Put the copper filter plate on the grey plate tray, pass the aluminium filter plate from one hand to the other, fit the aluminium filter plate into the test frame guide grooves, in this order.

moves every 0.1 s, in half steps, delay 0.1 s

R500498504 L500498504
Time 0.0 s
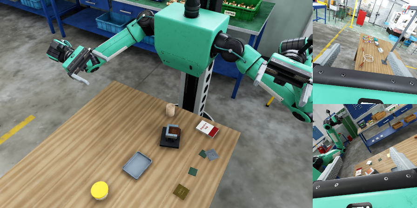C545 R444628421584508446447534422110e403686520 L579600357447507415415486552110e659672415

hold
L498492502498500502500
L496486498495498508500
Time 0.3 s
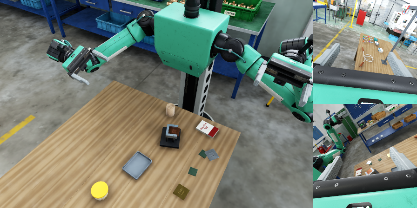C545 R444628421584508446447534422110e403686520 L579600358447507415416486552110e659672415

L494478494491498513500e498502498
L490470495487498517500
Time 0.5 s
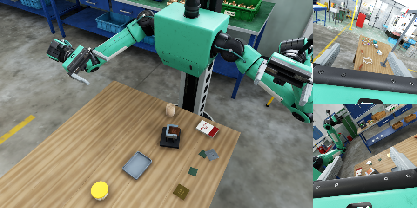C545 R444628421584508446447534422110e403686520 L578598357448503415416483551110e659672414

L488464495484498521500e498500498
L484458497480500524500e498502498
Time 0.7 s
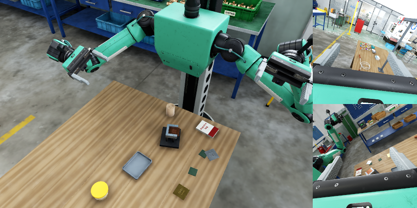C545 R444628421584508446447534422110e403686520 L577594356448495414417480552110e658673414

L480452503476502526500e496504496
L475448512472506528500e492506495
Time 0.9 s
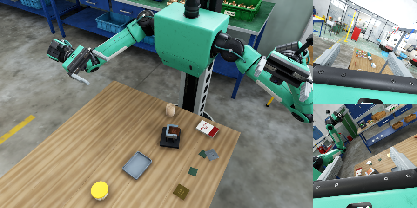C545 R444628421584508446447534422110e403686520 L575590355449483415419476553110e658672414

L469446520468510528500e492508495
L460446533464516527500e489508493
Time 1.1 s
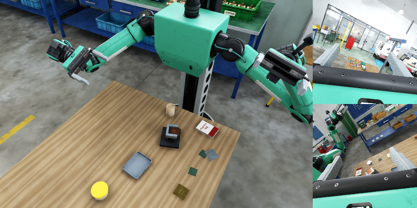C545 R444628421584508446447534422110e403686520 L572584356450468420423474558110e657673413

L451452548462524523500e489508493
L442462562459532519500e487508493
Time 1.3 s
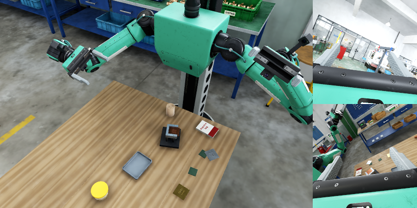C545 R444628421584508446447534422110e403686520 L567578360448453429430475567110e657673413

L432476577459538511500e489508493
L421494592460544503500e487508493
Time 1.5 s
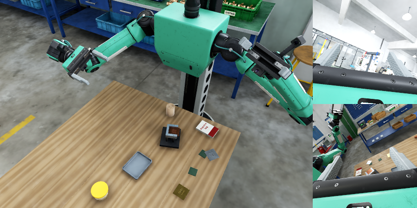C545 R444628421584508446447534422110e403686520 L560575367443439444441482579110e656674412

L413516603461548493500e487508493
L408540609465552483500e485508491
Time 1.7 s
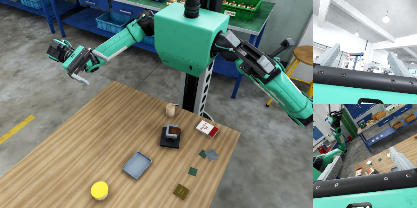C545 R444628421584508446447534422110e403686520 L551575378436433464456494589110e655674411

L402570612470554470500e487508491
L402598610473554458500e487506491
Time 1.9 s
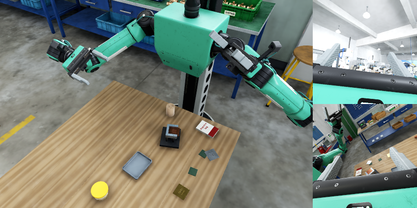C545 R444628421584508446447534422110e403686520 L541581390425435486474509596110e653675411

L411620603478550449500e485506491
L423644592481544439500e485506491
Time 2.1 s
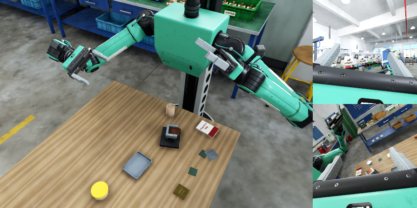C545 R444628421584508446447534422110e403686520 L531593402415448508496521598110e652676410

L434662577487536433500e487504491
R500498502 L450670560491528428500e487502491
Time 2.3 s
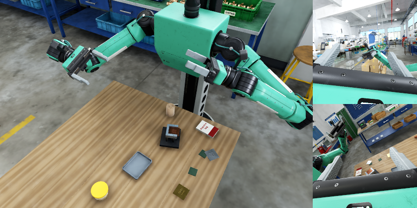C545 R444628421584508446447534422110e403686520 L523610411408470524517526595110e651677409

L467676543492518424500e487502491
L484674525492510422500e487500489
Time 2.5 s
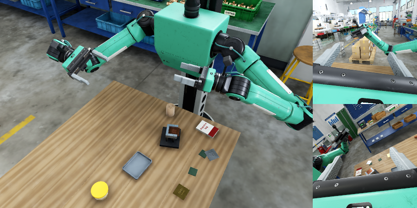C545 R444628421584508446447534422110e403686520 L518629417406497534532522592110e649677408

L501662510495502426500e489500491
L514650497495494428500e489502491
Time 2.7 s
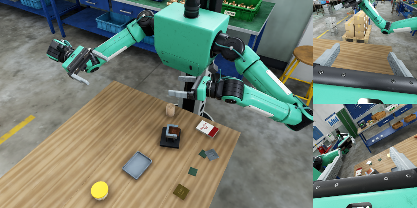C545 R444628421584508446447534422110e403686520 L516648419410524536540514591110e648678408

L525636486493488434500e485500491
L531616480492484440500e487502491
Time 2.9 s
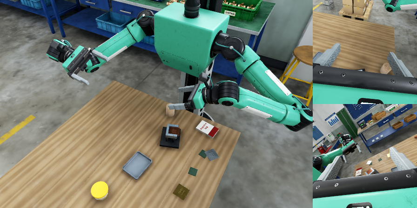C545 R444628421584508446447534422110e403686520 L518664418418548532539506592110e647678407

L534598477492480446500e485502491
L536580475491480455500e487504493
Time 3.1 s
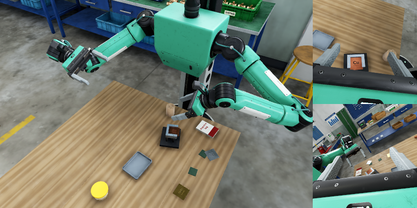C545 R444628421584508446447534422110e403686520 L522677415428565525534501594110e647678407

L534564477491482463500e490504495
L531548480492484469500e489500493
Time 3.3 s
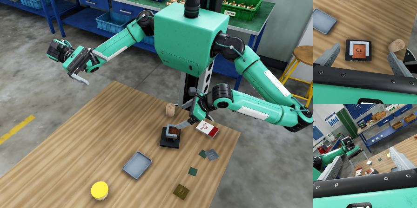C545 R444628421584508446447534422110e403686520 L526686412438577518527499596110e646678406

L525536484494486476500e490502495
L517524489495490484500e492504497
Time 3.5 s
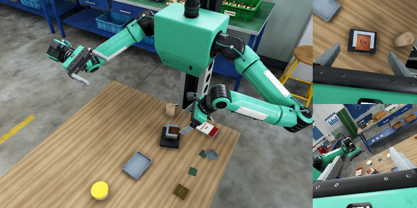C545 R444628421584508446447534422110e403686520 L529690409446583512521499598110e645678406

L510512495497494490500e492504497
L506502500
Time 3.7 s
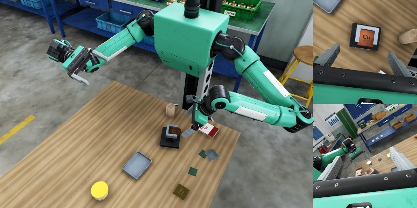C545 R444628421584508446447534422110e403686520 L530693408450586509517500599110e645678406

hold
hold
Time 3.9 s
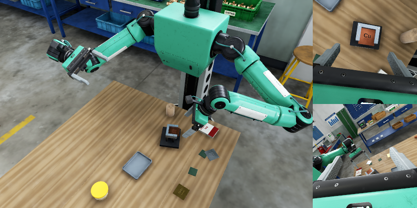C545 R443628421584508446447534422110e403686520 L531693408451587509517500599110e645678405

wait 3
L500496504
hold
L500498504
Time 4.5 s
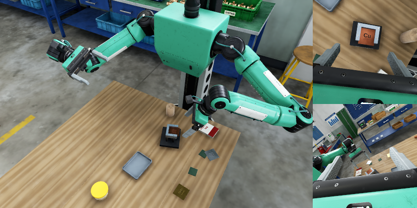C545 R444628421584508446447534422110e403686520 L531693408451586509517500599110e645678405

hold
hold
L508506501500500500460
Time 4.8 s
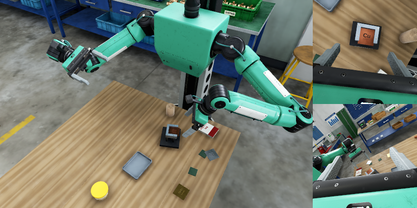C545 R444628421584508446447534422110e403686520 L531693408450586509517500599110e645678405

L514514499500500500460
L512510499500500500462
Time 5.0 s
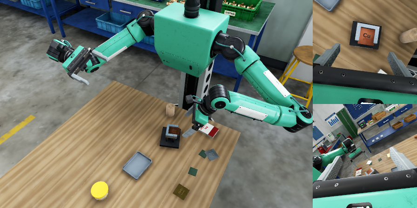C545 R443628421584508446447534422110e403686520 L531694408451586509517500599104e646678406

L504502502
hold
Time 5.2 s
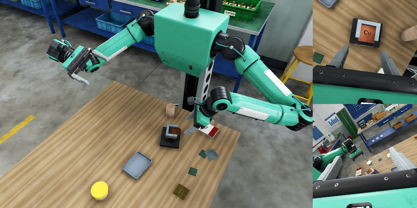C545 R444628421584508446447534422110e403686520 L533695408450586509517500599069e648677407

hold
hold
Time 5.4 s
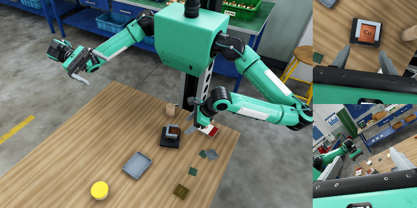C545 R444628421584508446447534422110e403686520 L533695408450586509517500599066e648677407

hold
L486524507498500500500
L475550512
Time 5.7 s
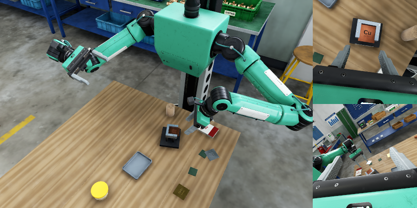C545 R444628421584508446447534422110e403686520 L533695408451586509517500599066e648677407

L477554510
L484548507
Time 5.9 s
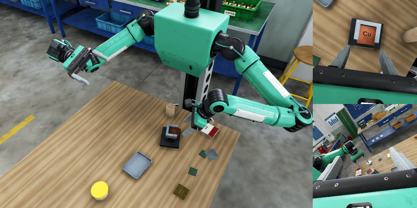C545 R444628421584508446447534422110e403686520 L530701409450586508517500599066e646681407

L486534507
L488520505
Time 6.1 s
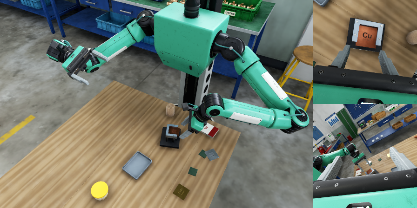C545 R443628421584508446447534422110e403686520 L528706410450586508517500599066e645684408

L494508502
L498500502500500498500
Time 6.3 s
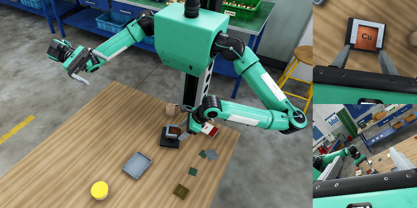C545 R444628421584508446447534422110e403686520 L526709410450586508517500599066e643686408

L500498502
hold
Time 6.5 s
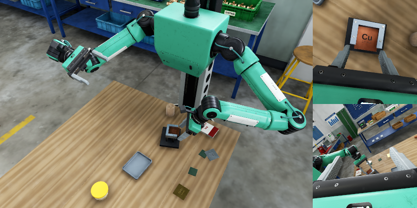C545 R444628421584508446447534422110e403686520 L526709410451587508517500599066e643686408

hold
hold
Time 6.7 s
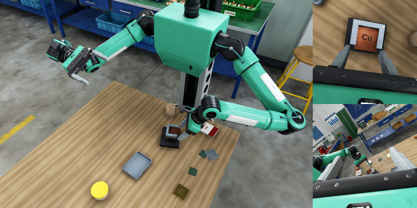C545 R443628421584508446447534422110e403686520 L526709410451587508517500599066e643686408

L500498502500500500495
hold
L500498502498500500495
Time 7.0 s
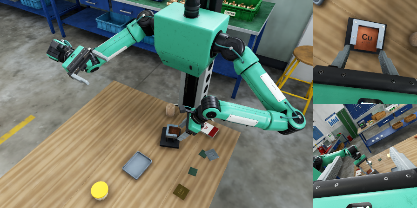C545 R444628421584508446447534422110e403686520 L526709410451587508517500599061e643686408

hold
L500498502500500500495
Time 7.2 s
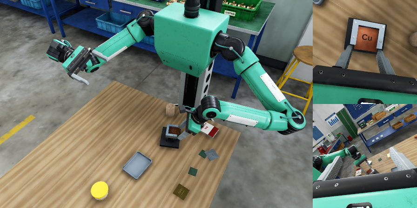C545 R443628421584508446447534422110e403686520 L526709410451587508517501599056e642686408

hold
L502498502500500500495
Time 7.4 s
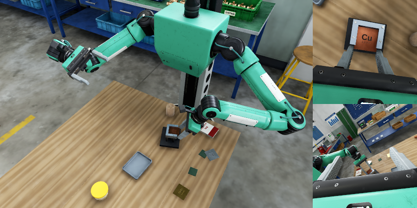C545 R443628421584508446447534422110e403686520 L526709410451587508517501599051e642686408

L502498502
hold
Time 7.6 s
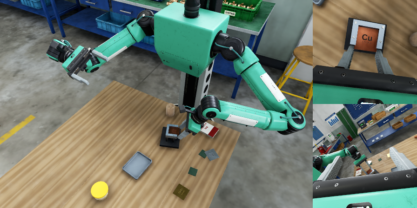C545 R443628421584508446447534422110e403686520 L526709410451587508517500599050e643686408

hold
L510498499500500500495
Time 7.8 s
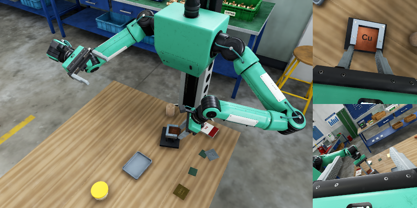C545 R444628421584508446447534422110e403686520 L526709410451587508517501599050e643686408

L530498496
L544498495
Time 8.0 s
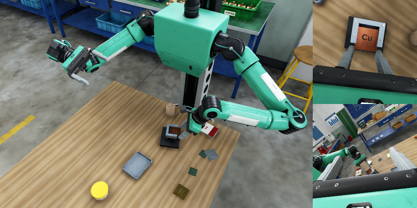C545 R443628421584508446447534422110e403686520 L528709410451587508517500599049e644685408

L548498494
L546488495
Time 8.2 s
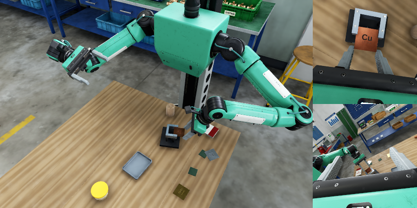C545 R444628421584508446447534422110e403686520 L533709409451587508517500599049e649681410

L542470493
L515454487500504500500
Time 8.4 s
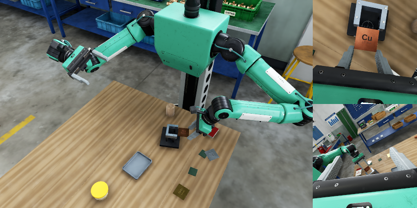C545 R444628421584508446447534422110e403686520 L538707408451587508517500599049e655676412

L474442474500510498500
L439452460498514494500
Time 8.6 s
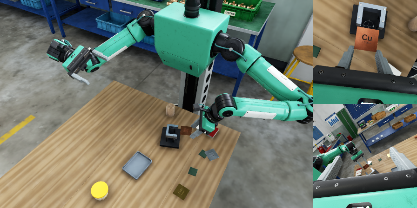C545 R444628422584508446447534422110e403686520 L538702406452587509519501598049e657672412

L420472454497518492500
L414486452497520492500
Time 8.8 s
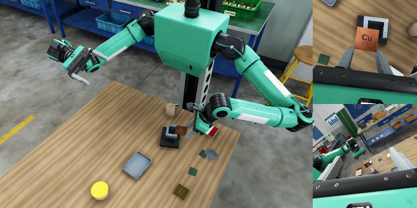C545 R444628421584508446447534422110e403686520 L530697401454588511525501597049e646678406

L412494452495520492500
L414498452496520494500
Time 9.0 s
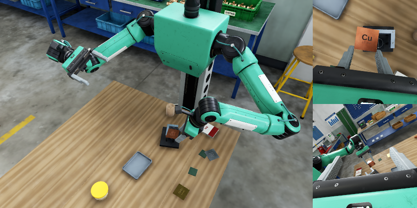C545 R444628421584508446447534422110e403686520 L521696395458590514533500594049e632683400

L414498450496520494500
L414500450496520494500
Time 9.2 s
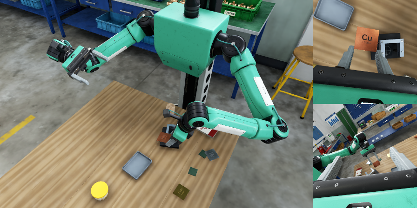C545 R443628421584508446447534422110e403686520 L511696390462591516540501592049e619684395

L414502448496518494500
L418512450496518494500
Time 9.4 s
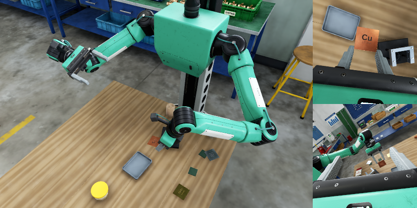C545 R443628421584508446447534422110e403686520 L501697384466592518547500588049e607683392

L422530454496518494500
L435554459496516494500
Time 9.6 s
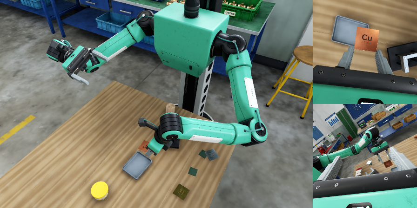C545 R443628421584508446447534422110e403686520 L492698378470593519554500584049e595682390

L447574468498512496500
L468566478498506498500
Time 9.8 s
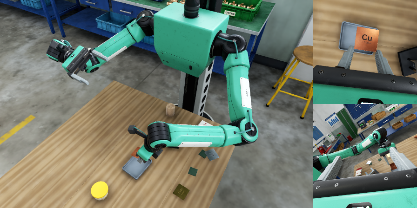C545 R443628421584508446447534422110e403686520 L484705374473594520559499581049e586681390

L487534491
hold
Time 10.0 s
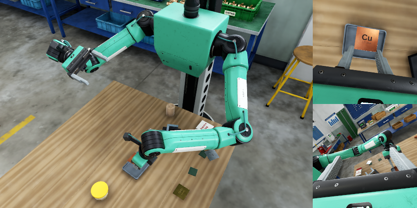C545 R443628421584508446447534422110e403686520 L481712372474594521560499580049e581682391

hold
hold
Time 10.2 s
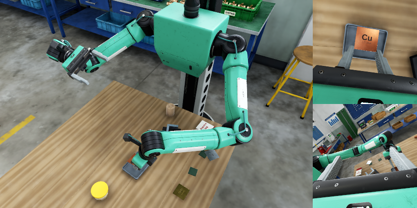C545 R443628421584508446447534422110e403686520 L481712372474594520560500580049e581683391

L502500500
hold
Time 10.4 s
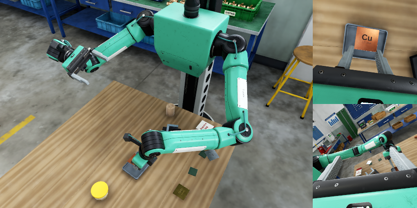C545 R443628421584508446447534422110e403686520 L481712372474594520560500580049e581683391

L504500500
hold
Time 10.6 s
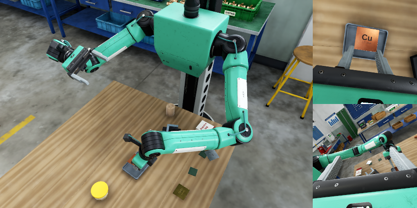C545 R443628421584508446447534422110e403686520 L481712372474594520560500580049e581683391

hold
hold
L502516500500502500500
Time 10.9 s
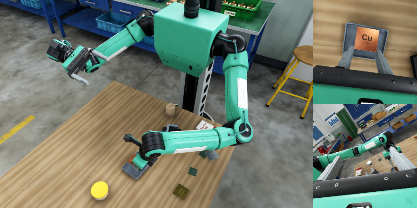C545 R443628421584508446447534422110e403686520 L482712372474594520560500580049e582683391

L500534498
L500536498
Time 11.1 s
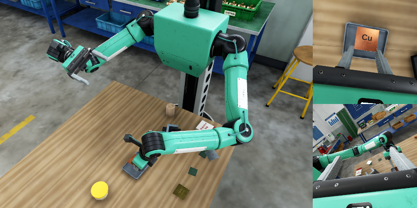C545 R443628421584508446447534422110e403686520 L482714372474594520561500580049e582683391

L502526500498500500510
L502514502498500500509
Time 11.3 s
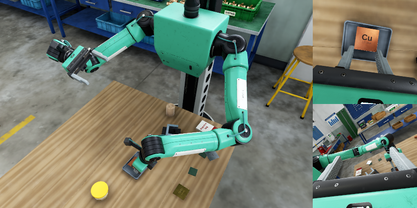C545 R443628421584508446447534422110e403686520 L481718371474594521561499579049e582685392

hold
hold
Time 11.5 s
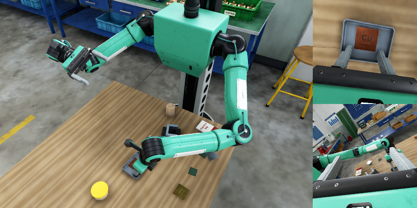C545 R443628421584508446447534422110e403686520 L481720371474595520561500579058e582686392

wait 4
L502498502
hold
hold
L504466504500498500504
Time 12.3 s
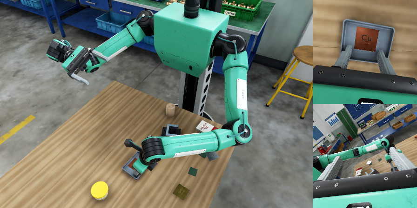C545 R443628421584508446447534422110e403686520 L481720371474595520561500579058e582686392

L514438505500494500500e506486494
L549450510500482498500
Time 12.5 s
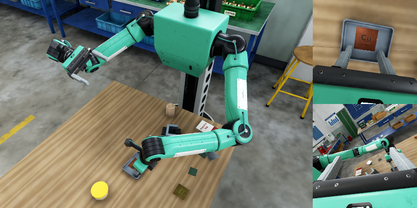C545 R443628421584508446447534422110e403686520 L482718372474595520560500580058e582685392

L584480520500470496500
L598494521500464496500
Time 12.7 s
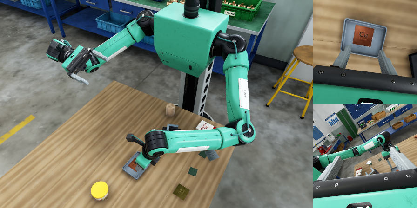C545 R443628421584508446447534422110e403686520 L486712373474595518555500583062e587684391

L600496521500464496500
L598496523500464494500
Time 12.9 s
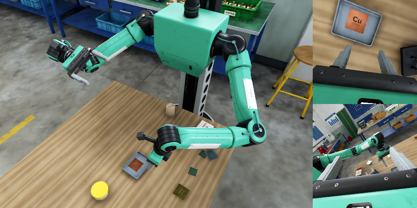C545 R443628421584508446447534422110e403686520 L497711375473595514543499590062e599685392

L600498523502462494500
L600498523502462496500
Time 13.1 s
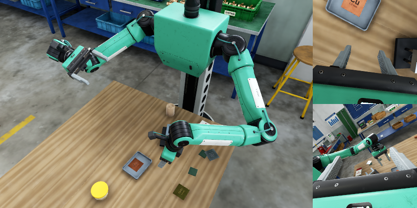C545 R443628421584508446447534422110e403686520 L508711377473596509530499595062e610685393

L600498523500464494500
L600498523500464494500
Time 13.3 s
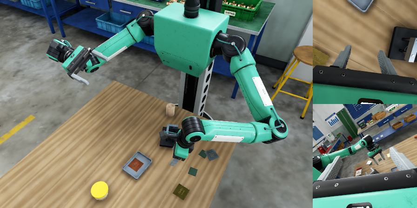C545 R443628421584508446447534422110e403686520 L519711379473596506516498599062e621684396

L600498523500464494500
L602496523500464494500
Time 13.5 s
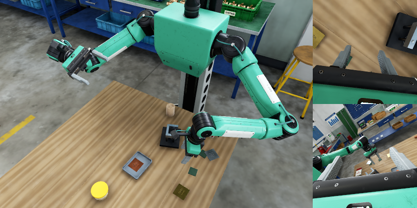C545 R444628421584508446447534422110e403686520 L530711381475597502502499600062e632681399

L600496523500462496500
L600498525500462496500
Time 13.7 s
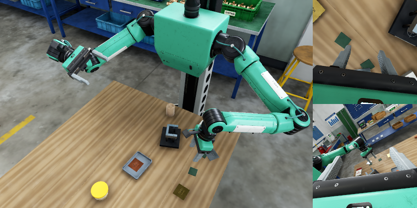C545 R444628421584508446447534422110e403686520 L541710384476597498488499599062e644677404

L592496523500468494500
L555496514500480496500
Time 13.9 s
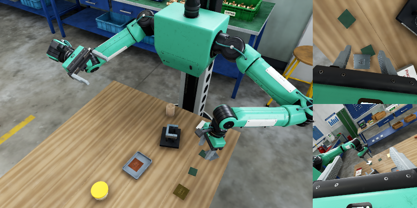C545 R444628421584508446447534422110e403686520 L553710386478597494473500596062e655669410

L516498505
hold
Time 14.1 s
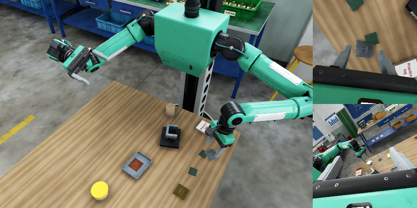C545 R444628422584508446447534422110e403686520 L560710388480598492465500593062e661662413

hold
R500498504 L502522504500498500500
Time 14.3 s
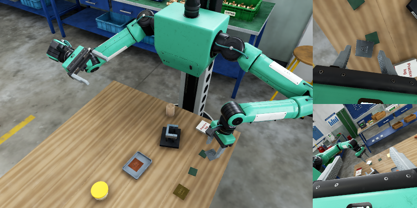C545 R443628421584508446447534422110e403686520 L560710387480598492464500593062e661662413

L502544504500496500500
L500544502502496498500
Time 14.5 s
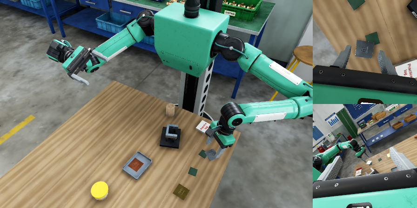C545 R443628421584508446447534422110e403686520 L560712388480598492464500593062e661662414

R500498502 L500536502500496498500
L500528502
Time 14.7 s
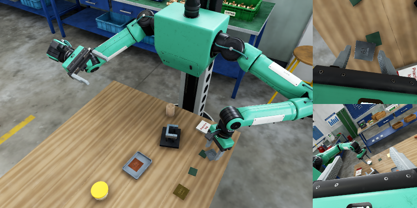C545 R444628421584508446447534422110e403686520 L560718388481598493462500593062e661664414

L500520504
L500510504
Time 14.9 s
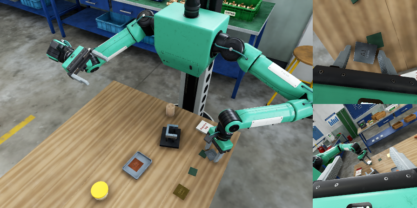C545 R443628421584508446447534422110e403686520 L560721388482598492461500592062e661665414

hold
hold
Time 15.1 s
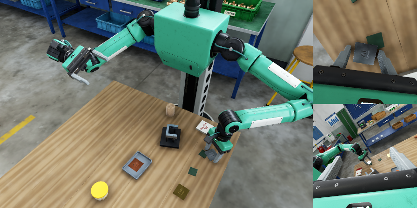C545 R444628421584508446447534422110e403686520 L560722388481598492461500592062e661665414

L500504502500500500492
L500504502500500500488
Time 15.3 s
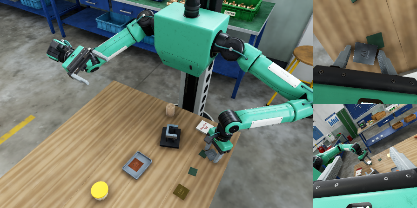C545 R443628421584508446447534422110e403686520 L560722388481598492461500592061e661665414

hold
hold
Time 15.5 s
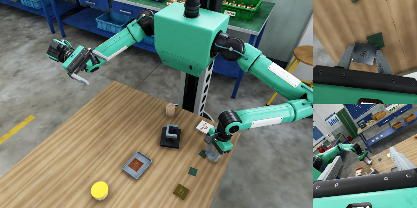C545 R443628421584508446447534422110e403686520 L560722388481598492461500592050e661665414

L504502500
L508502495
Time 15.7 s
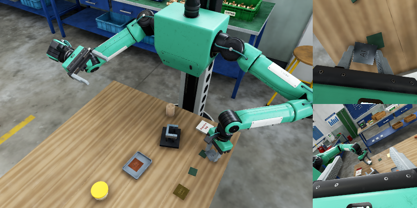C545 R443628421584508446447534422110e403686520 L560722388481598492461500592050e661665414

L515502489500494500497
L519502485500488500500
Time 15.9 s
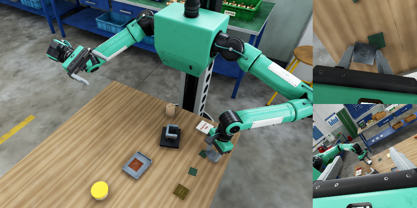C545 R443628421584508446447534422110e403686520 L561722387481598492461500592050e661665414

L521502484500478500490
L521502484500470500500
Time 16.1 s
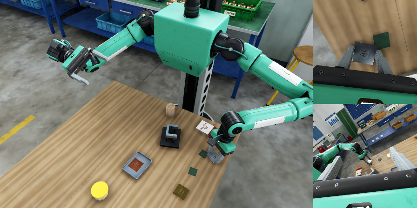C545 R443628421584508446447534422110e403686520 L563722385482598491455500589049e662663415

L517502485500468500500
L517502487500468500500
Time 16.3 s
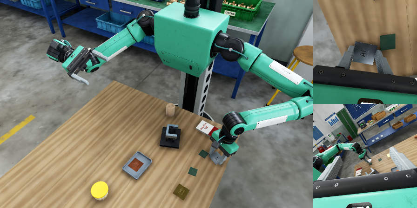C545 R443628421584508446447534422110e403686520 L565722383483598489444500583049e664662416

L517502487500468500500
L515502487500466500500
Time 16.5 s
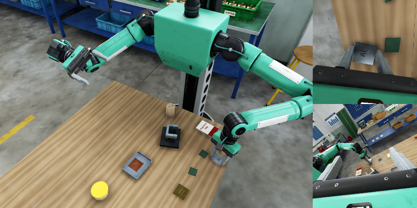C545 R443628421584508446447534422110e403686520 L567722382484598487435500576049e664661416

L517502487500466500500
L517502487500468500500
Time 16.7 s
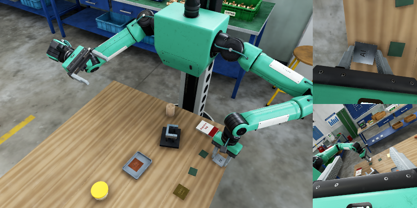C545 R443628421584508446447534422110e403686520 L568722380486598485425500566049e664660416

L517502487500472500500
L517502487500478500500
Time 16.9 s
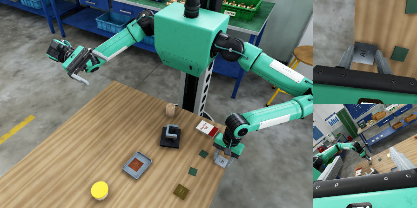C545 R443628421584508446447534422110e403686520 L570722378488598484418499557049e665660417

L515502489498488500500
L513502491
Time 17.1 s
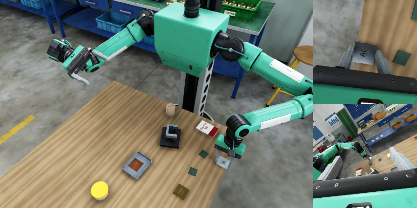C545 R443628422584508446447534422110e403686520 L572722377489598483414499551049e665659417

L508502495
L504502500500500498500
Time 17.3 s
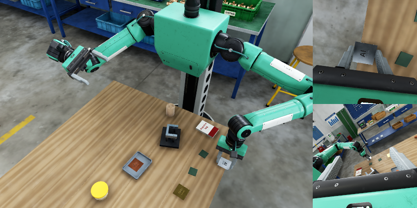C545 R443628421584508446447534422110e403686520 L573722376489598483414499550049e666658417

L502502500
hold
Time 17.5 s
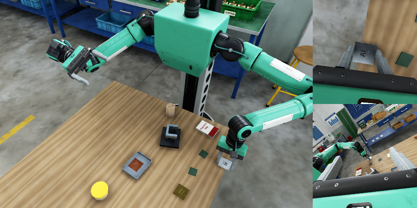C545 R443628421584508446447534422110e403686520 L573722376489598483414499550049e666658417

L500502500500500500513
hold
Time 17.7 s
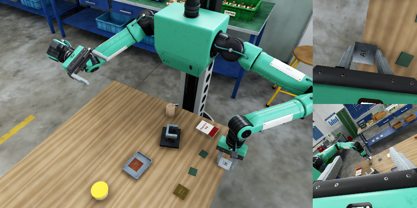C545 R443628421584508446447534422110e403686520 L573722376489598483414499550049e666658417

L500502502
hold
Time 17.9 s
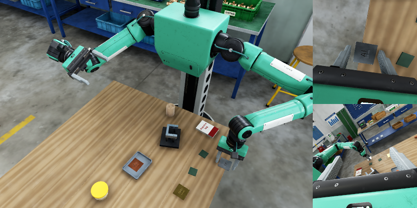C545 R444628421584508446447534422110e403686520 L573722376489598483413499550062e666657417

L498498502498502498508
L498480502498504502500
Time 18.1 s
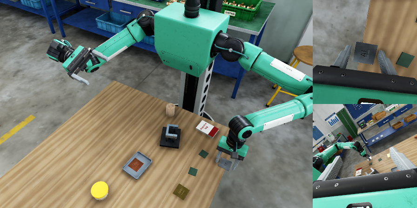C545 R444628421584508446447534422110e403686520 L574722376489598483413499550069e666657418

L498460502496508506500
L502464498495518512500
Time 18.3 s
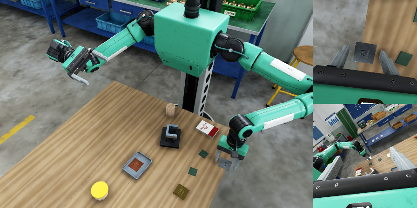C545 R443628421584508446447534422110e403686520 L573719375488598483415498552070e666657418

L504484496493526519500
L506496496494528523500
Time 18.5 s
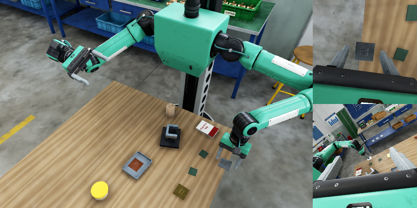C545 R443628421584508446447534422110e403686520 L573716375481596482419495559070e669651419

R506504502500500502460 L504498496494530523500
R540524495507498514460 L504498496494530523500
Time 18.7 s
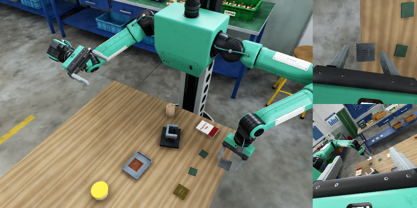C545 R444628421584508446447534422109e403686520 L574716374471594483427490568070e671643422

R575544486512498525468 L504500498496530522500
R591552483514498531500 L506498498494528523500
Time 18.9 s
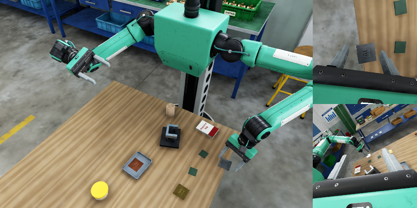C545 R450632420583516447445533423070e403685519 L574716374461591485436485576070e673637425

R593556485516498533500 L506498498494528523500
R589554485516498531500 L506498500494530523500
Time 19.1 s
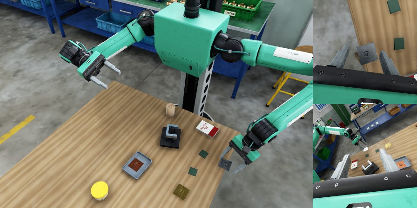C545 R460638417581529449442530425068e403683517 L575717373452587488446482582070e673632426

R589554485516498531500 L506498500494530523500
R589554485514498533500 L506498498494528523500
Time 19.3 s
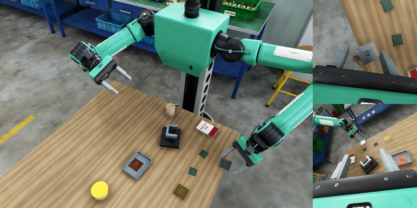C545 R470645415577541452439528426068e403680513 L576717373443582492458480588070e674630427

R587554486514498533500 L506498500494530523500
R587552488516496531500 L506496502494530523500
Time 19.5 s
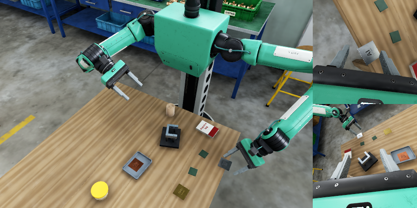C545 R480651413572553455436524427068e405676507 L577717372436577496469478593070e674630428

R587552488516496531500 L506496502494530523500
R585552486514498533500e547468424 L506498502494530523500
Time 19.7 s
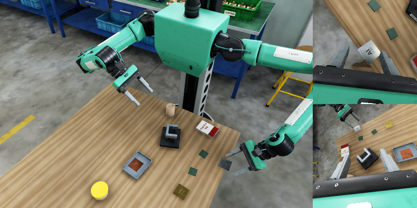C545 R490657411565564460434522428068e408672499 L577717372429571503482478596070e675632428

R585552486514498533500 L506498502492530523500
R587552488516498531500 L506496502492530523500
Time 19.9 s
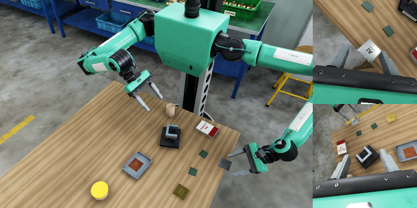C545 R499663409557574465432518428068e413668491 L578717372424564510495479598070e675635428

R585550488516498531500 L508496501493528521500
R585548488514498531500 L508496501493528521500
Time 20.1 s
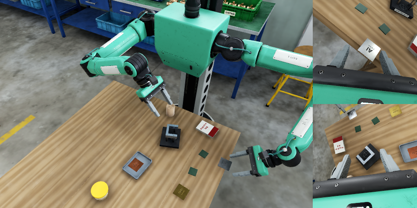C545 R509669407548583470431514429068e419664482 L579716372420558517508482598070e674637427

R585548488514498531500 L508498503494530523500
R583548488514498531500 L508498503496530522500
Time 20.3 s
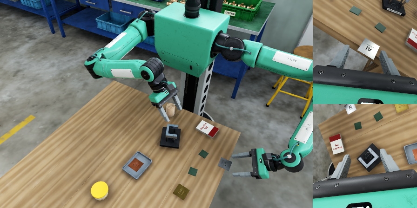C545 R519675405537589476430510429068e428660474 L580716372418552524520486597070e673640425

R583548488514498531500 L510498501495528520500
R583548488514496531500 L510498503493528521500
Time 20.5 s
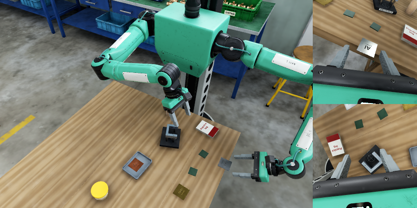C545 R528681403527595482430506429068e438656466 L581716372417545533532490594070e672644423

R577542488512496529500 L506500506493528521500
R548524494507500518500 L497510508495522516500
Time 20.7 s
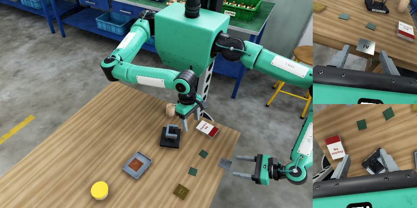C545 R538686401515598488430502428068e451652460 L582716372418539541542495590070e670649421

R514506501502500506500 L487518513497514512500
L477520516
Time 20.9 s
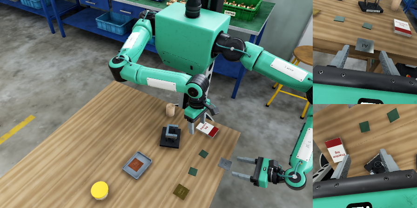C545 R542688400510599491430500428068e460650456 L582718372419535547549499587070e668653419

L477520516500502500500
L487514511
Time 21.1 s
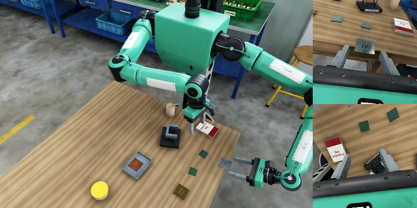C545 R541688400510599491431500428068e460650456 L579721374419534548551500586070e667656418

hold
hold
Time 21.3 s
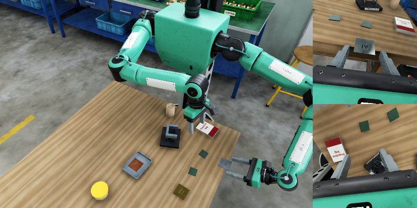C545 R541688400510599491431500428068e460650456 L578722375419534548551500586070e666657417

hold
hold
hold
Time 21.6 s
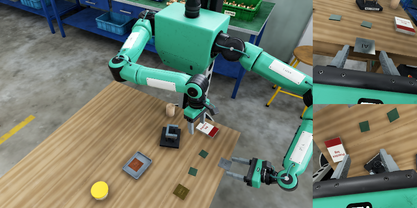C545 R542688400510599490431500428068e460650456 L578722375419534548551500586070e666657417

R498496504 L498496502
hold
L498496504
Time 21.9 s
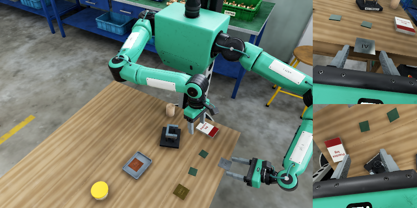C545 R541688400510599491431500428068e460650456 L578722375419534548551500586070e666657417

hold
R500498504
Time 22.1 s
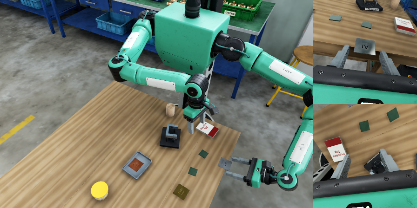C545 R541688401510599491431500428068e460650456 L578722375419534548551500586070e666657417

hold
L496498502498500500493
L492500505
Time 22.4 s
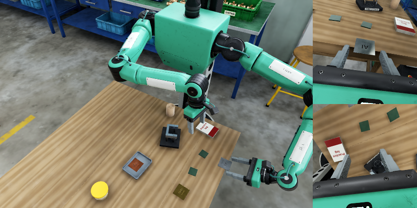C545 R541688401510599490431500428068e460650456 L578722375419534548551500586070e666657417

L490500507500500500493
hold
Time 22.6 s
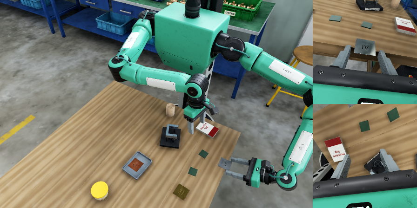C545 R541688401510599490431500428068e460650456 L577722375419534548551500586063e666657417

L498498504500500500493
hold
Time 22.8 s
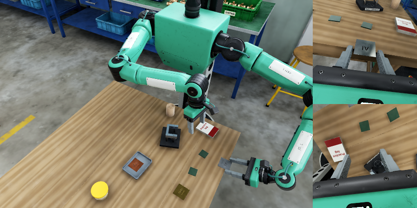C545 R541688401510599491431500428068e460650456 L577722375419534548551500586056e666657417

L500496502498500500493
hold
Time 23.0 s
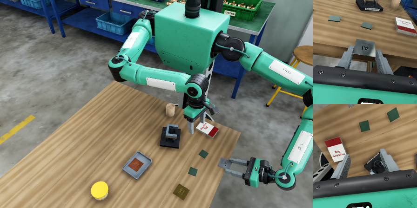C545 R541688401510599491431500428068e460650456 L577722376419534548551500586050e666657417

L500498502
hold
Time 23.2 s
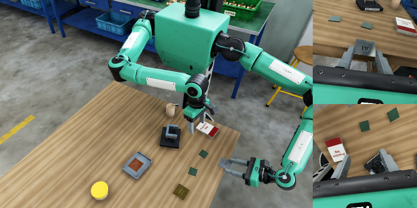C545 R541688401510599491431500428068e460650456 L577722375419534548551501586049e666657417

L498484502
L496458504500502500500
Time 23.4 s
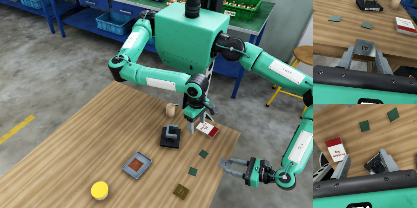C545 R541688401510599491431500428068e460650456 L577722375419534548551500586049e666657417

L481438513500506500500
L454430527500514500500
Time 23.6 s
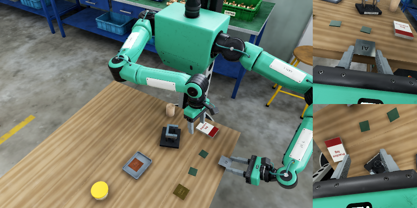C545 R542688401510599491431500428068e460650456 L576717376420534548552501586049e667655418

L436428535500520500500
L429428539502522500500
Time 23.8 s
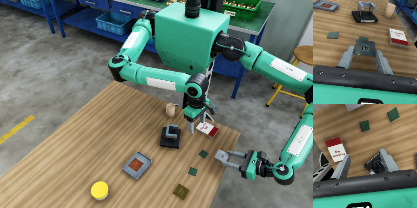C545 R541688401510599490431500428068e460650456 L570709379423535554557501582049e667654418

L427436543502522500500
L429444545500518500500
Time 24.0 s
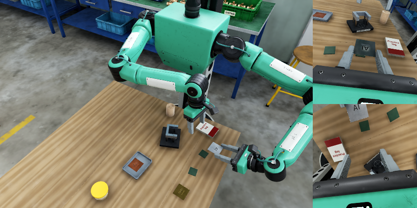C545 R541688401510599491431500428068e460650456 L562701383428534560564500577049e665656416

L435460547500512502500
L442476550
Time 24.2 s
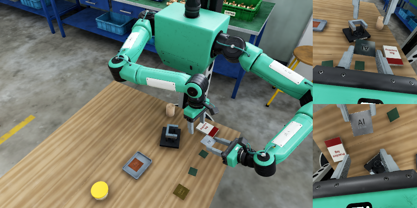C545 R541688401510599491431500428068e460650456 L554696388432535564569500573049e662658413

L457490541
L481494519
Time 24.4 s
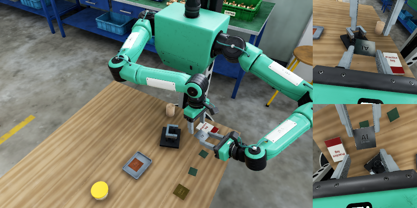C545 R541688401510599491431500428068e460650456 L548694394433534566570500572049e660660412

L496496506
hold
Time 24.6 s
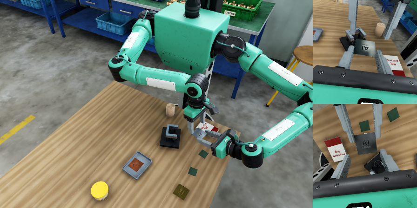C545 R541688401510599491431500428068e460650456 L547694395432534565570500572049e660660412

hold
R503512492500502500500
R509526481
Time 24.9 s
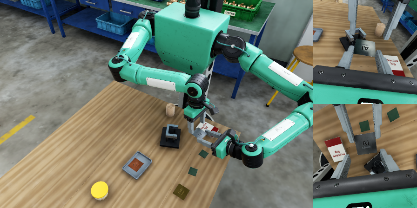C545 R541688401510599491431500428068e460650456 L547694395432534565570500572049e660660412

R509530485498502500500
R506524494
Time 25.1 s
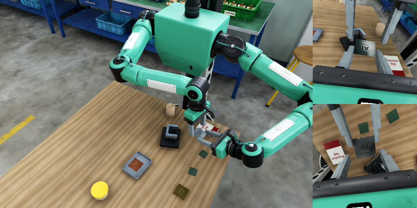C545 R542691398510599491430500429068e462651456 L547694395432534565570500572049e660660412

R500512500
hold
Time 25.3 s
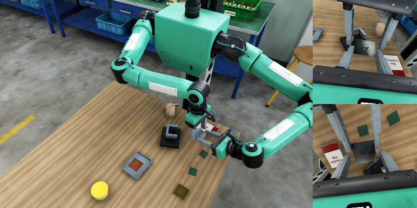C545 R543694397510599490429500429068e463653456 L547694395432534565570500572049e660660412

hold
R500498504500500500495
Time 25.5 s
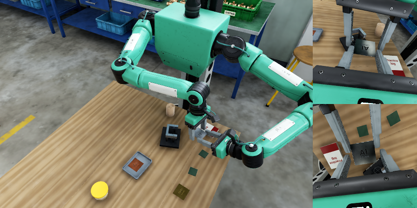C545 R543695397510599490429500429068e462653456 L547694395432534565570500572049e660660412

hold
R500498504500500500495
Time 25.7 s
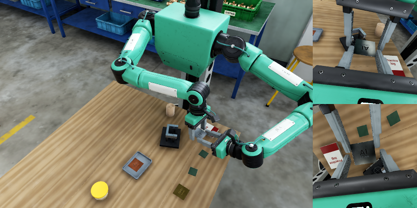C545 R543695397510599490429500429063e462653456 L547694395432534565570500572049e660660412

hold
R500498502500500500495
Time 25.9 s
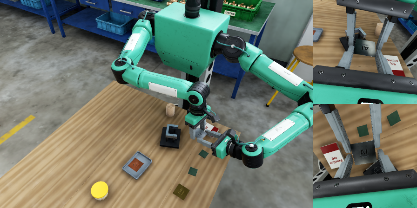C545 R543695397510599490429500429058e462653456 L547694395432534565570500572049e660660412

hold
R498496502500500500495
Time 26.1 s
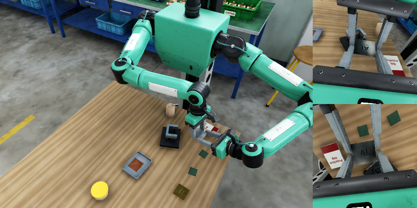C545 R543695397510599490429500429053e463653456 L547694395432534565570500572049e660660412

hold
R498498502500500500495
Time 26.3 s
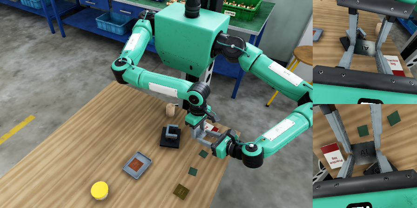C545 R543695397510599490429500429050e463653456 L547694395432534565570500572049e660660412

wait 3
L500498504500500500513
hold
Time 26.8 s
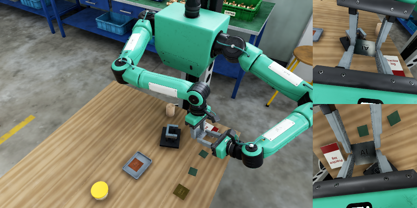C545 R543695397510599490430500429049e463653456 L547694395432534565569500572049e660660412

hold
hold
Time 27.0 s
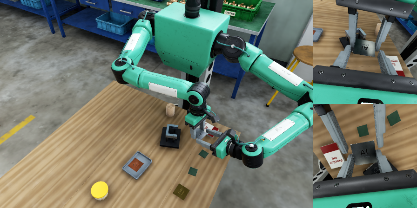C545 R543695397510599490429500429049e463653456 L547694395432533565569500572062e660660412

L509498491
L530496474
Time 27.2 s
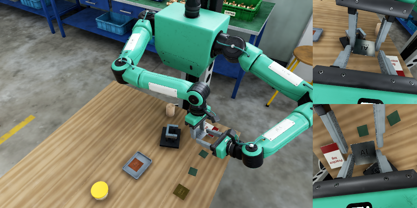C545 R543695397510599490429500429049e463653456 L547694395432534565569500572062e660660412

R500498504500508500500 L537494463498504498528e496494494
R498500506500524500500 L527496462498510498500
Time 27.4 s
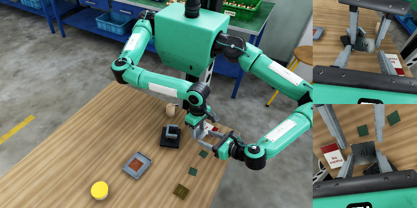C545 R543695397510599490429500429049e463653456 L550694392432534565569500572062e661659412

R494504506500534500500 L506502469498514498500
R494504506500538500500e500512502 L485506483498516498500
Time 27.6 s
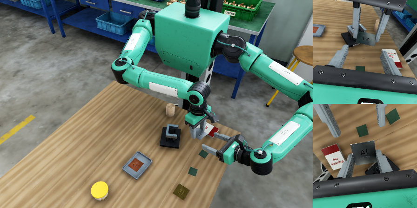C545 R543695397509599490424500435049e463653456 L554694387435535567572500570085e659660411

R497502508500538500500 L473506492498518498500
R497502508500536500500 L471506494496520498500
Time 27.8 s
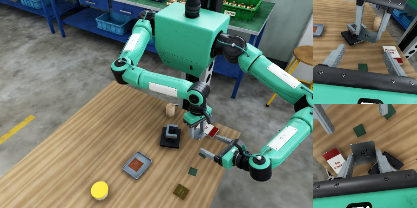C545 R542696398507599488415500447049e462654456 L552695385439535571576500565090e655663408

R494504506500536500500 L472506496496518498500
R494504506500536500500 L472508498498518498500
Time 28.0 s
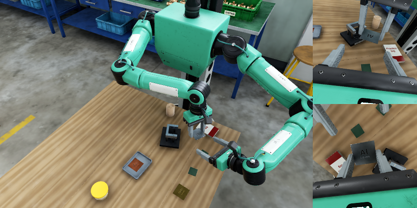C545 R542696398506599487408500460049e462655456 L549695384445537575581500559090e649667404

R497502508500538500500 L474508502498518498500
R497502508500538500500 L474506504496516498500
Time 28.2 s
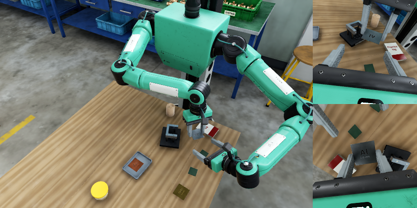C545 R541697399504599487404500473049e462655456 L546696383451538578585500553090e644669401

R495502508500536502500 L474504506496514498500
R495502508500536502500 L473504508498514500500
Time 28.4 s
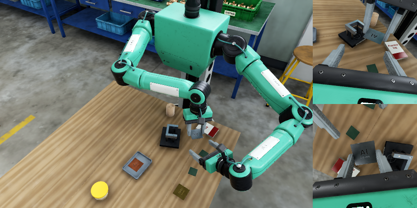C545 R541697399502599486401500488049e462656456 L543698383456539581588500548090e639671399

R497504508500536500500 L473504508498514500500
R495504508500536500500 L475504510498512498500
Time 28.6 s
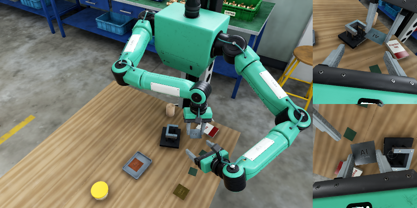C545 R540698400499599486400500502049e463656456 L540698384461540583590501543090e635673397

R494504506500538500500e510514499 L477504512498512498500
R497502508500538500500 L477504512498512498500
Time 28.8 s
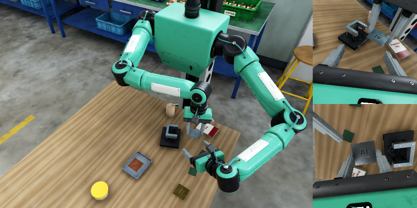C545 R540699401498599487401500516049e463656456 L538699384465540585592501538090e631674396

R497502508500536500500e506496498 L475504512498512498500
R495502508500536500500e502478496 L475504512498512498500
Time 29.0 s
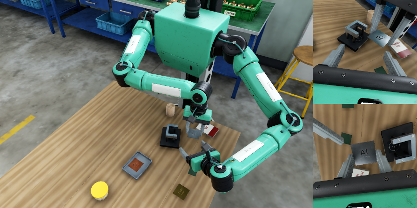C545 R540699401496599487405500531049e464658456 L535700385469541586594500534090e627675394

R495504508500538500500e500482498 L481502509498510500500
R495504508500538500500e502498500
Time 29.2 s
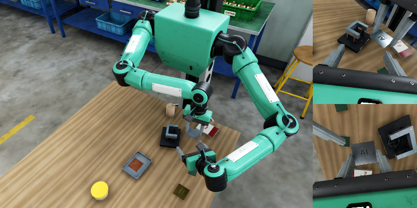C545 R539700402494599488410500544049e464656456 L532700386474542587596500529090e623676393

R497502508500536500500e506508500
R497502508500536500500e504504500
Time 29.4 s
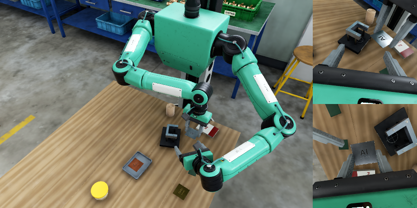C545 R539700402492599489418500557049e464655456 L531700387475542587596500527090e621676393

R495504508500538500500e506482496
R495504508500538502500e504482498
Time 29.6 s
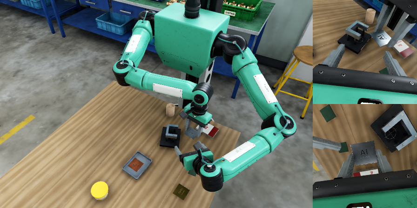C545 R538701403491599490427500568049e464656456 L531701387475542587596500527090e621676393

R495502508500536500500e506496498
R497504508500536500500
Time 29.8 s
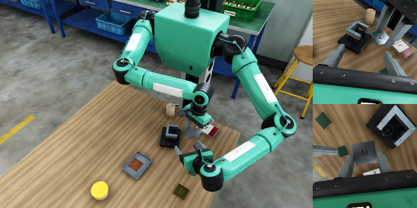C545 R538701404489599491437500578049e464653456 L531700387475542587596500527090e621676393

R495502508500536500500
R497502510500538500500
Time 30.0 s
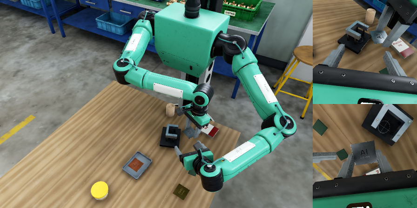C545 R537702404488599493449500586049e464654456 L531701387475542587596500527090e621676393

R497504510500538500500e502482498
R497504508500536500500e500476498
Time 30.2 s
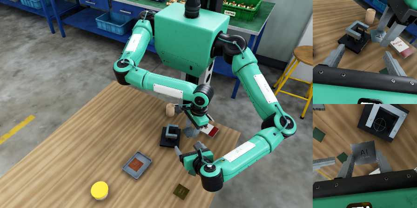C545 R537702405487599495462500593049e465654456 L531701387475542587596500527090e621676393

R495502508502536500500e502498500
R495504510502538500500
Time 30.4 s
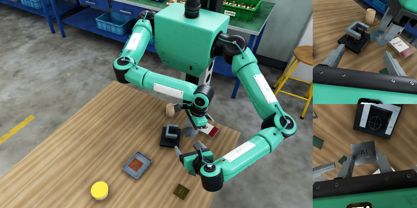C545 R537703406486599496476500597049e464651455 L531700387475542587596500527090e621676393

R495506510500536500500
R495506508500536500500
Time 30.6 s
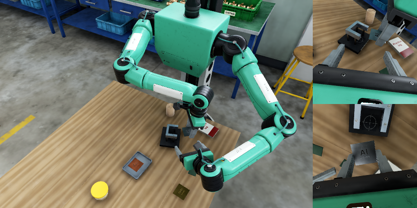C545 R536704407486599499491499600049e465652455 L531700387475542587596500527090e621676393

R491510509500532500500
R485518509500524500500
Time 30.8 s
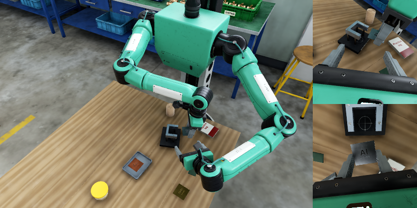C545 R536705407486599501505499600049e464653456 L531701387475542587596500527090e621676393

R484518507500514500500
R490508505
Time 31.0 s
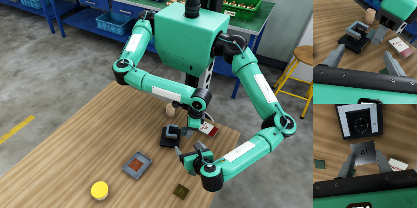C545 R534707408487599502514499599049e463655456 L531701387475542587596500527090e621676393

hold
hold
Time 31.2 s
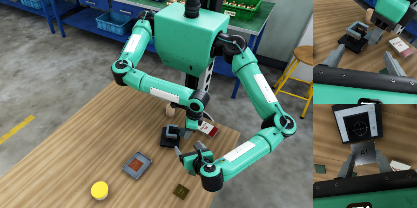C545 R533708408487599503517499599049e462656456 L531701387475542587596500527090e621676393

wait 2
R494500500498502500506
R488502501496502500500
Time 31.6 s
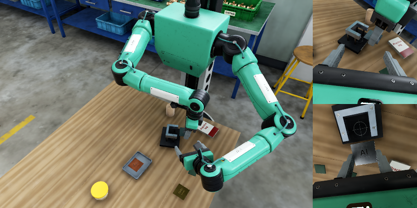C545 R533708408487599503516499599049e462656456 L531701387475542587596500527090e621676393

R488500503
R490498503
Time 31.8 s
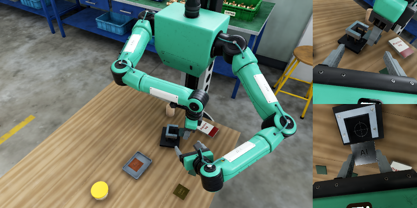C545 R532709408486599502517501599049e461656457 L531701387475542587596500527090e621676393

hold
R498498502
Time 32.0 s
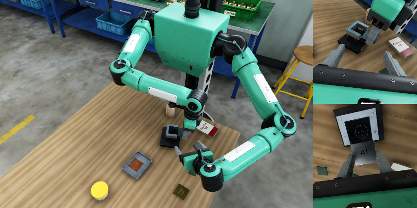C545 R531709408486599501517501598049e460656457 L531700387475542587596500527090e621676393

hold
R498498506
hold
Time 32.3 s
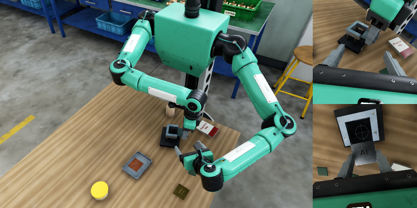C545 R531709408486599501517501598049e460656457 L531701387475542587596500527090e621676393

R498496502
R494498502
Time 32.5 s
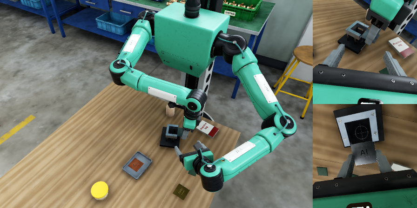C545 R530709408486599501517501599049e459656457 L531701387475542587596500527090e621676393

R490498503
hold
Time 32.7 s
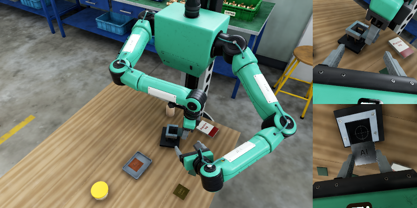C545 R530709408487599501517501598049e459656457 L531701387475542587596500527090e621676393

hold
hold
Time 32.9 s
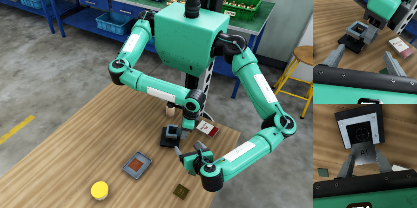C545 R529709408487599501517501598049e458656457 L531701387475542587596500527090e621676393

hold
hold
R488498505500500500509
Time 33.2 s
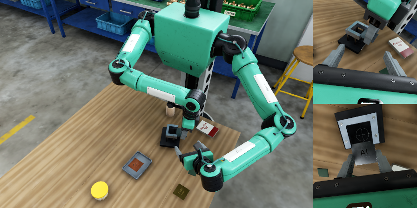C545 R529709408486599501517501598049e459656457 L531701387475542587596500527090e621676393

R480498505
R482498505
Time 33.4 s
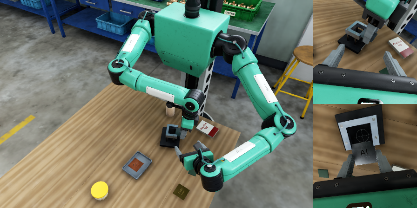C545 R528709409486599501517501599049e458656458 L531701387475542587596500527090e621676393

R488498505
hold
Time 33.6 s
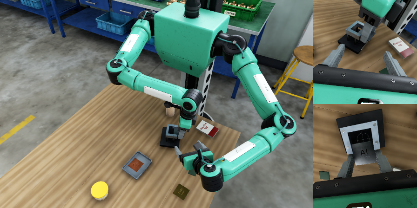C545 R526709409487599501517501598050e456656458 L531700387475542587596500527090e621676393

hold
hold
R498498502500500500510
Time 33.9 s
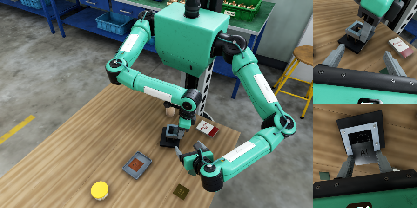C545 R526709409486599501517501598050e455656458 L531701387475542587596500527090e621676393

hold
hold
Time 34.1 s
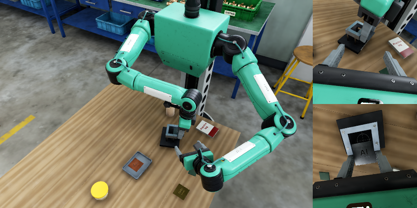C545 R526709409486599502517501599051e455656458 L531701387475542587596500527090e621676393

hold
R518500501
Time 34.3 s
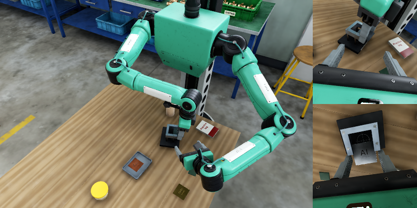C545 R526709409486599502517501599060e455656458 L531701387475542587596500527090e621676393

R550502494500498500500
R556502494
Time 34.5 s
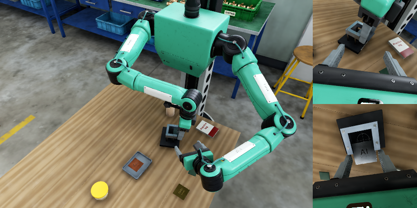C545 R527709409486599502517501598060e457656458 L531700387475542587596500527090e621676393

R530500500
hold
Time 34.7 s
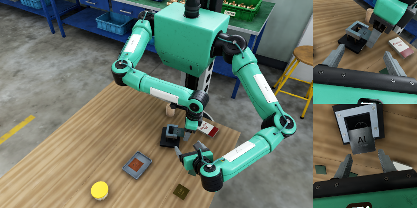C545 R534709407486599502516500599060e463656456 L531701387475542587596500527090e621676393

R496498502 L496498504
R498498502500500500460
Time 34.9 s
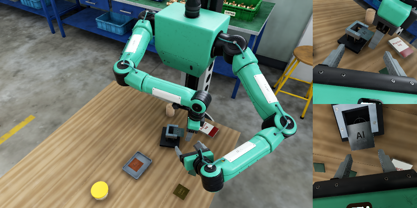C545 R534709408486599502516501599060e463656456 L531701387475542587596500527090e621676393

R502498502500500500460
R500498502500500500471
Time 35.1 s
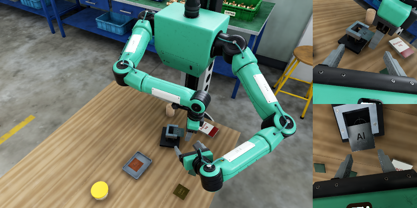C545 R534709408486599502516500599047e463656456 L531701387475542587596500527090e621676393

hold
hold
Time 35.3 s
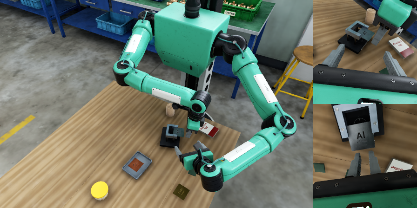C545 R534709407486599502516500599018e464656456 L531701387475542587596500527090e621676393

hold
R494498504
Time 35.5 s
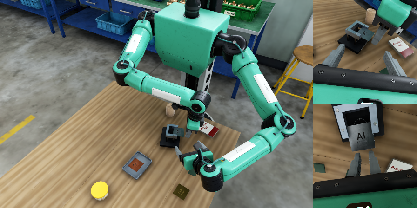C545 R534709407486599502516500599018e464656456 L531701387475542587596500527090e622676393

R482498505
R472498506
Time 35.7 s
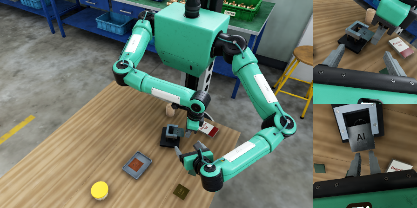C545 R533709408486599502516500599018e463656456 L531701387475542587596500527090e621676393

R469498508
R474498506
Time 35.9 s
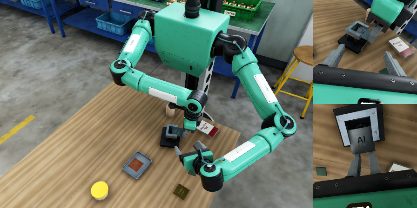C545 R530709408486599502516500599018e460656457 L531701387475542587596500527090e621676393

R484498505
R490498505
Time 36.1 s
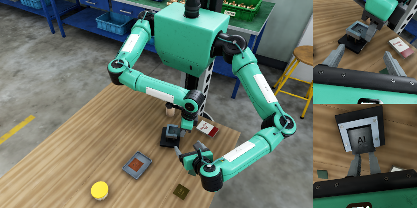C545 R527709409486599502516500599018e458656458 L531701387475542587596500527090e621676393

hold
R498498502
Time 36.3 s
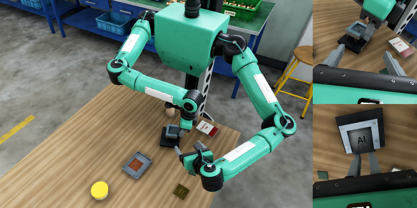C545 R527709409486599502516500599018e457656458 L531701387475542587596500527090e622676393

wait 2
R514488499500500500540
R528472498500500500540
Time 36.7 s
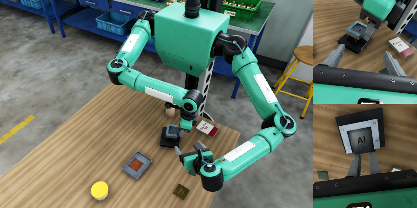C545 R527709409486599502516500599018e457656458 L531701387475542587596500527090e621676393

R522444500500500500540
R510422501500500500532e511438491
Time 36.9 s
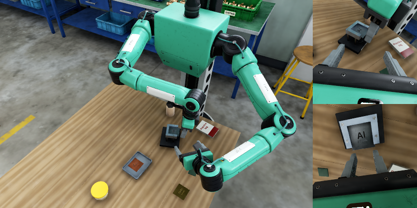C545 R530707408486599502517500599048e459655457 L531701387475542587596500527090e621676393

R502412502e504408496 Le496500498
R502416502e504410500
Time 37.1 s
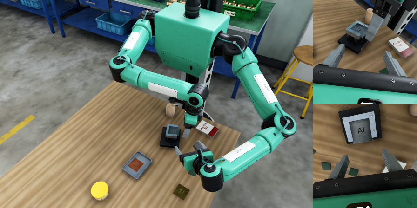C545 R531698408486599502516500599080e460648456 L531701387475542587596500527090e621676393

R502448502
R500484502
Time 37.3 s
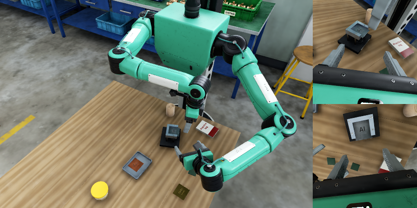C545 R531689408486599502516500599080e460637456 L531701387475542587596500527090e621676393

hold
hold
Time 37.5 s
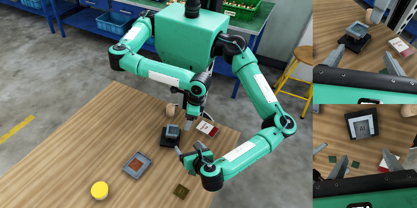C545 R532687408486599502516500599080e461636456 L531701387475542587596500527090e622676393

hold
R500498504
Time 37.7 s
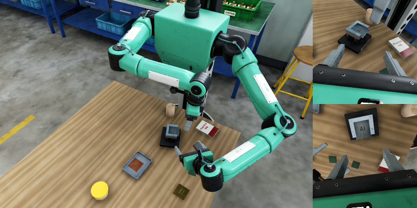C545 R532687408486599502516500599080e461636456 L531701387475542587596500527090e622676393

hold
hold
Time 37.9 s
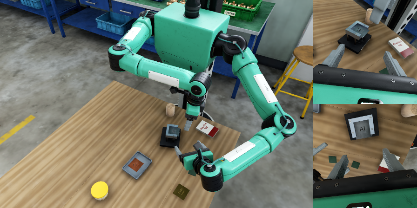C545 R532687408486599502516500599080e461636456 L531701387475542587596500527090e622676393

hold
hold
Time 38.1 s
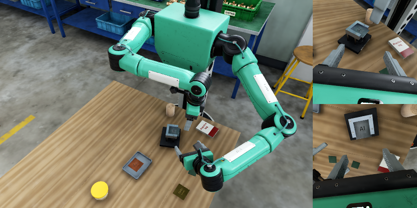C545 R532687408486599502516500599080e461636456 L531701387475542587596500527090e622676393

hold
hold
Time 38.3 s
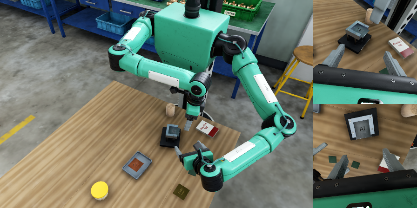C545 R532687408486599502516500599080e461636456 L531701387475542587596500527090e622676393

done
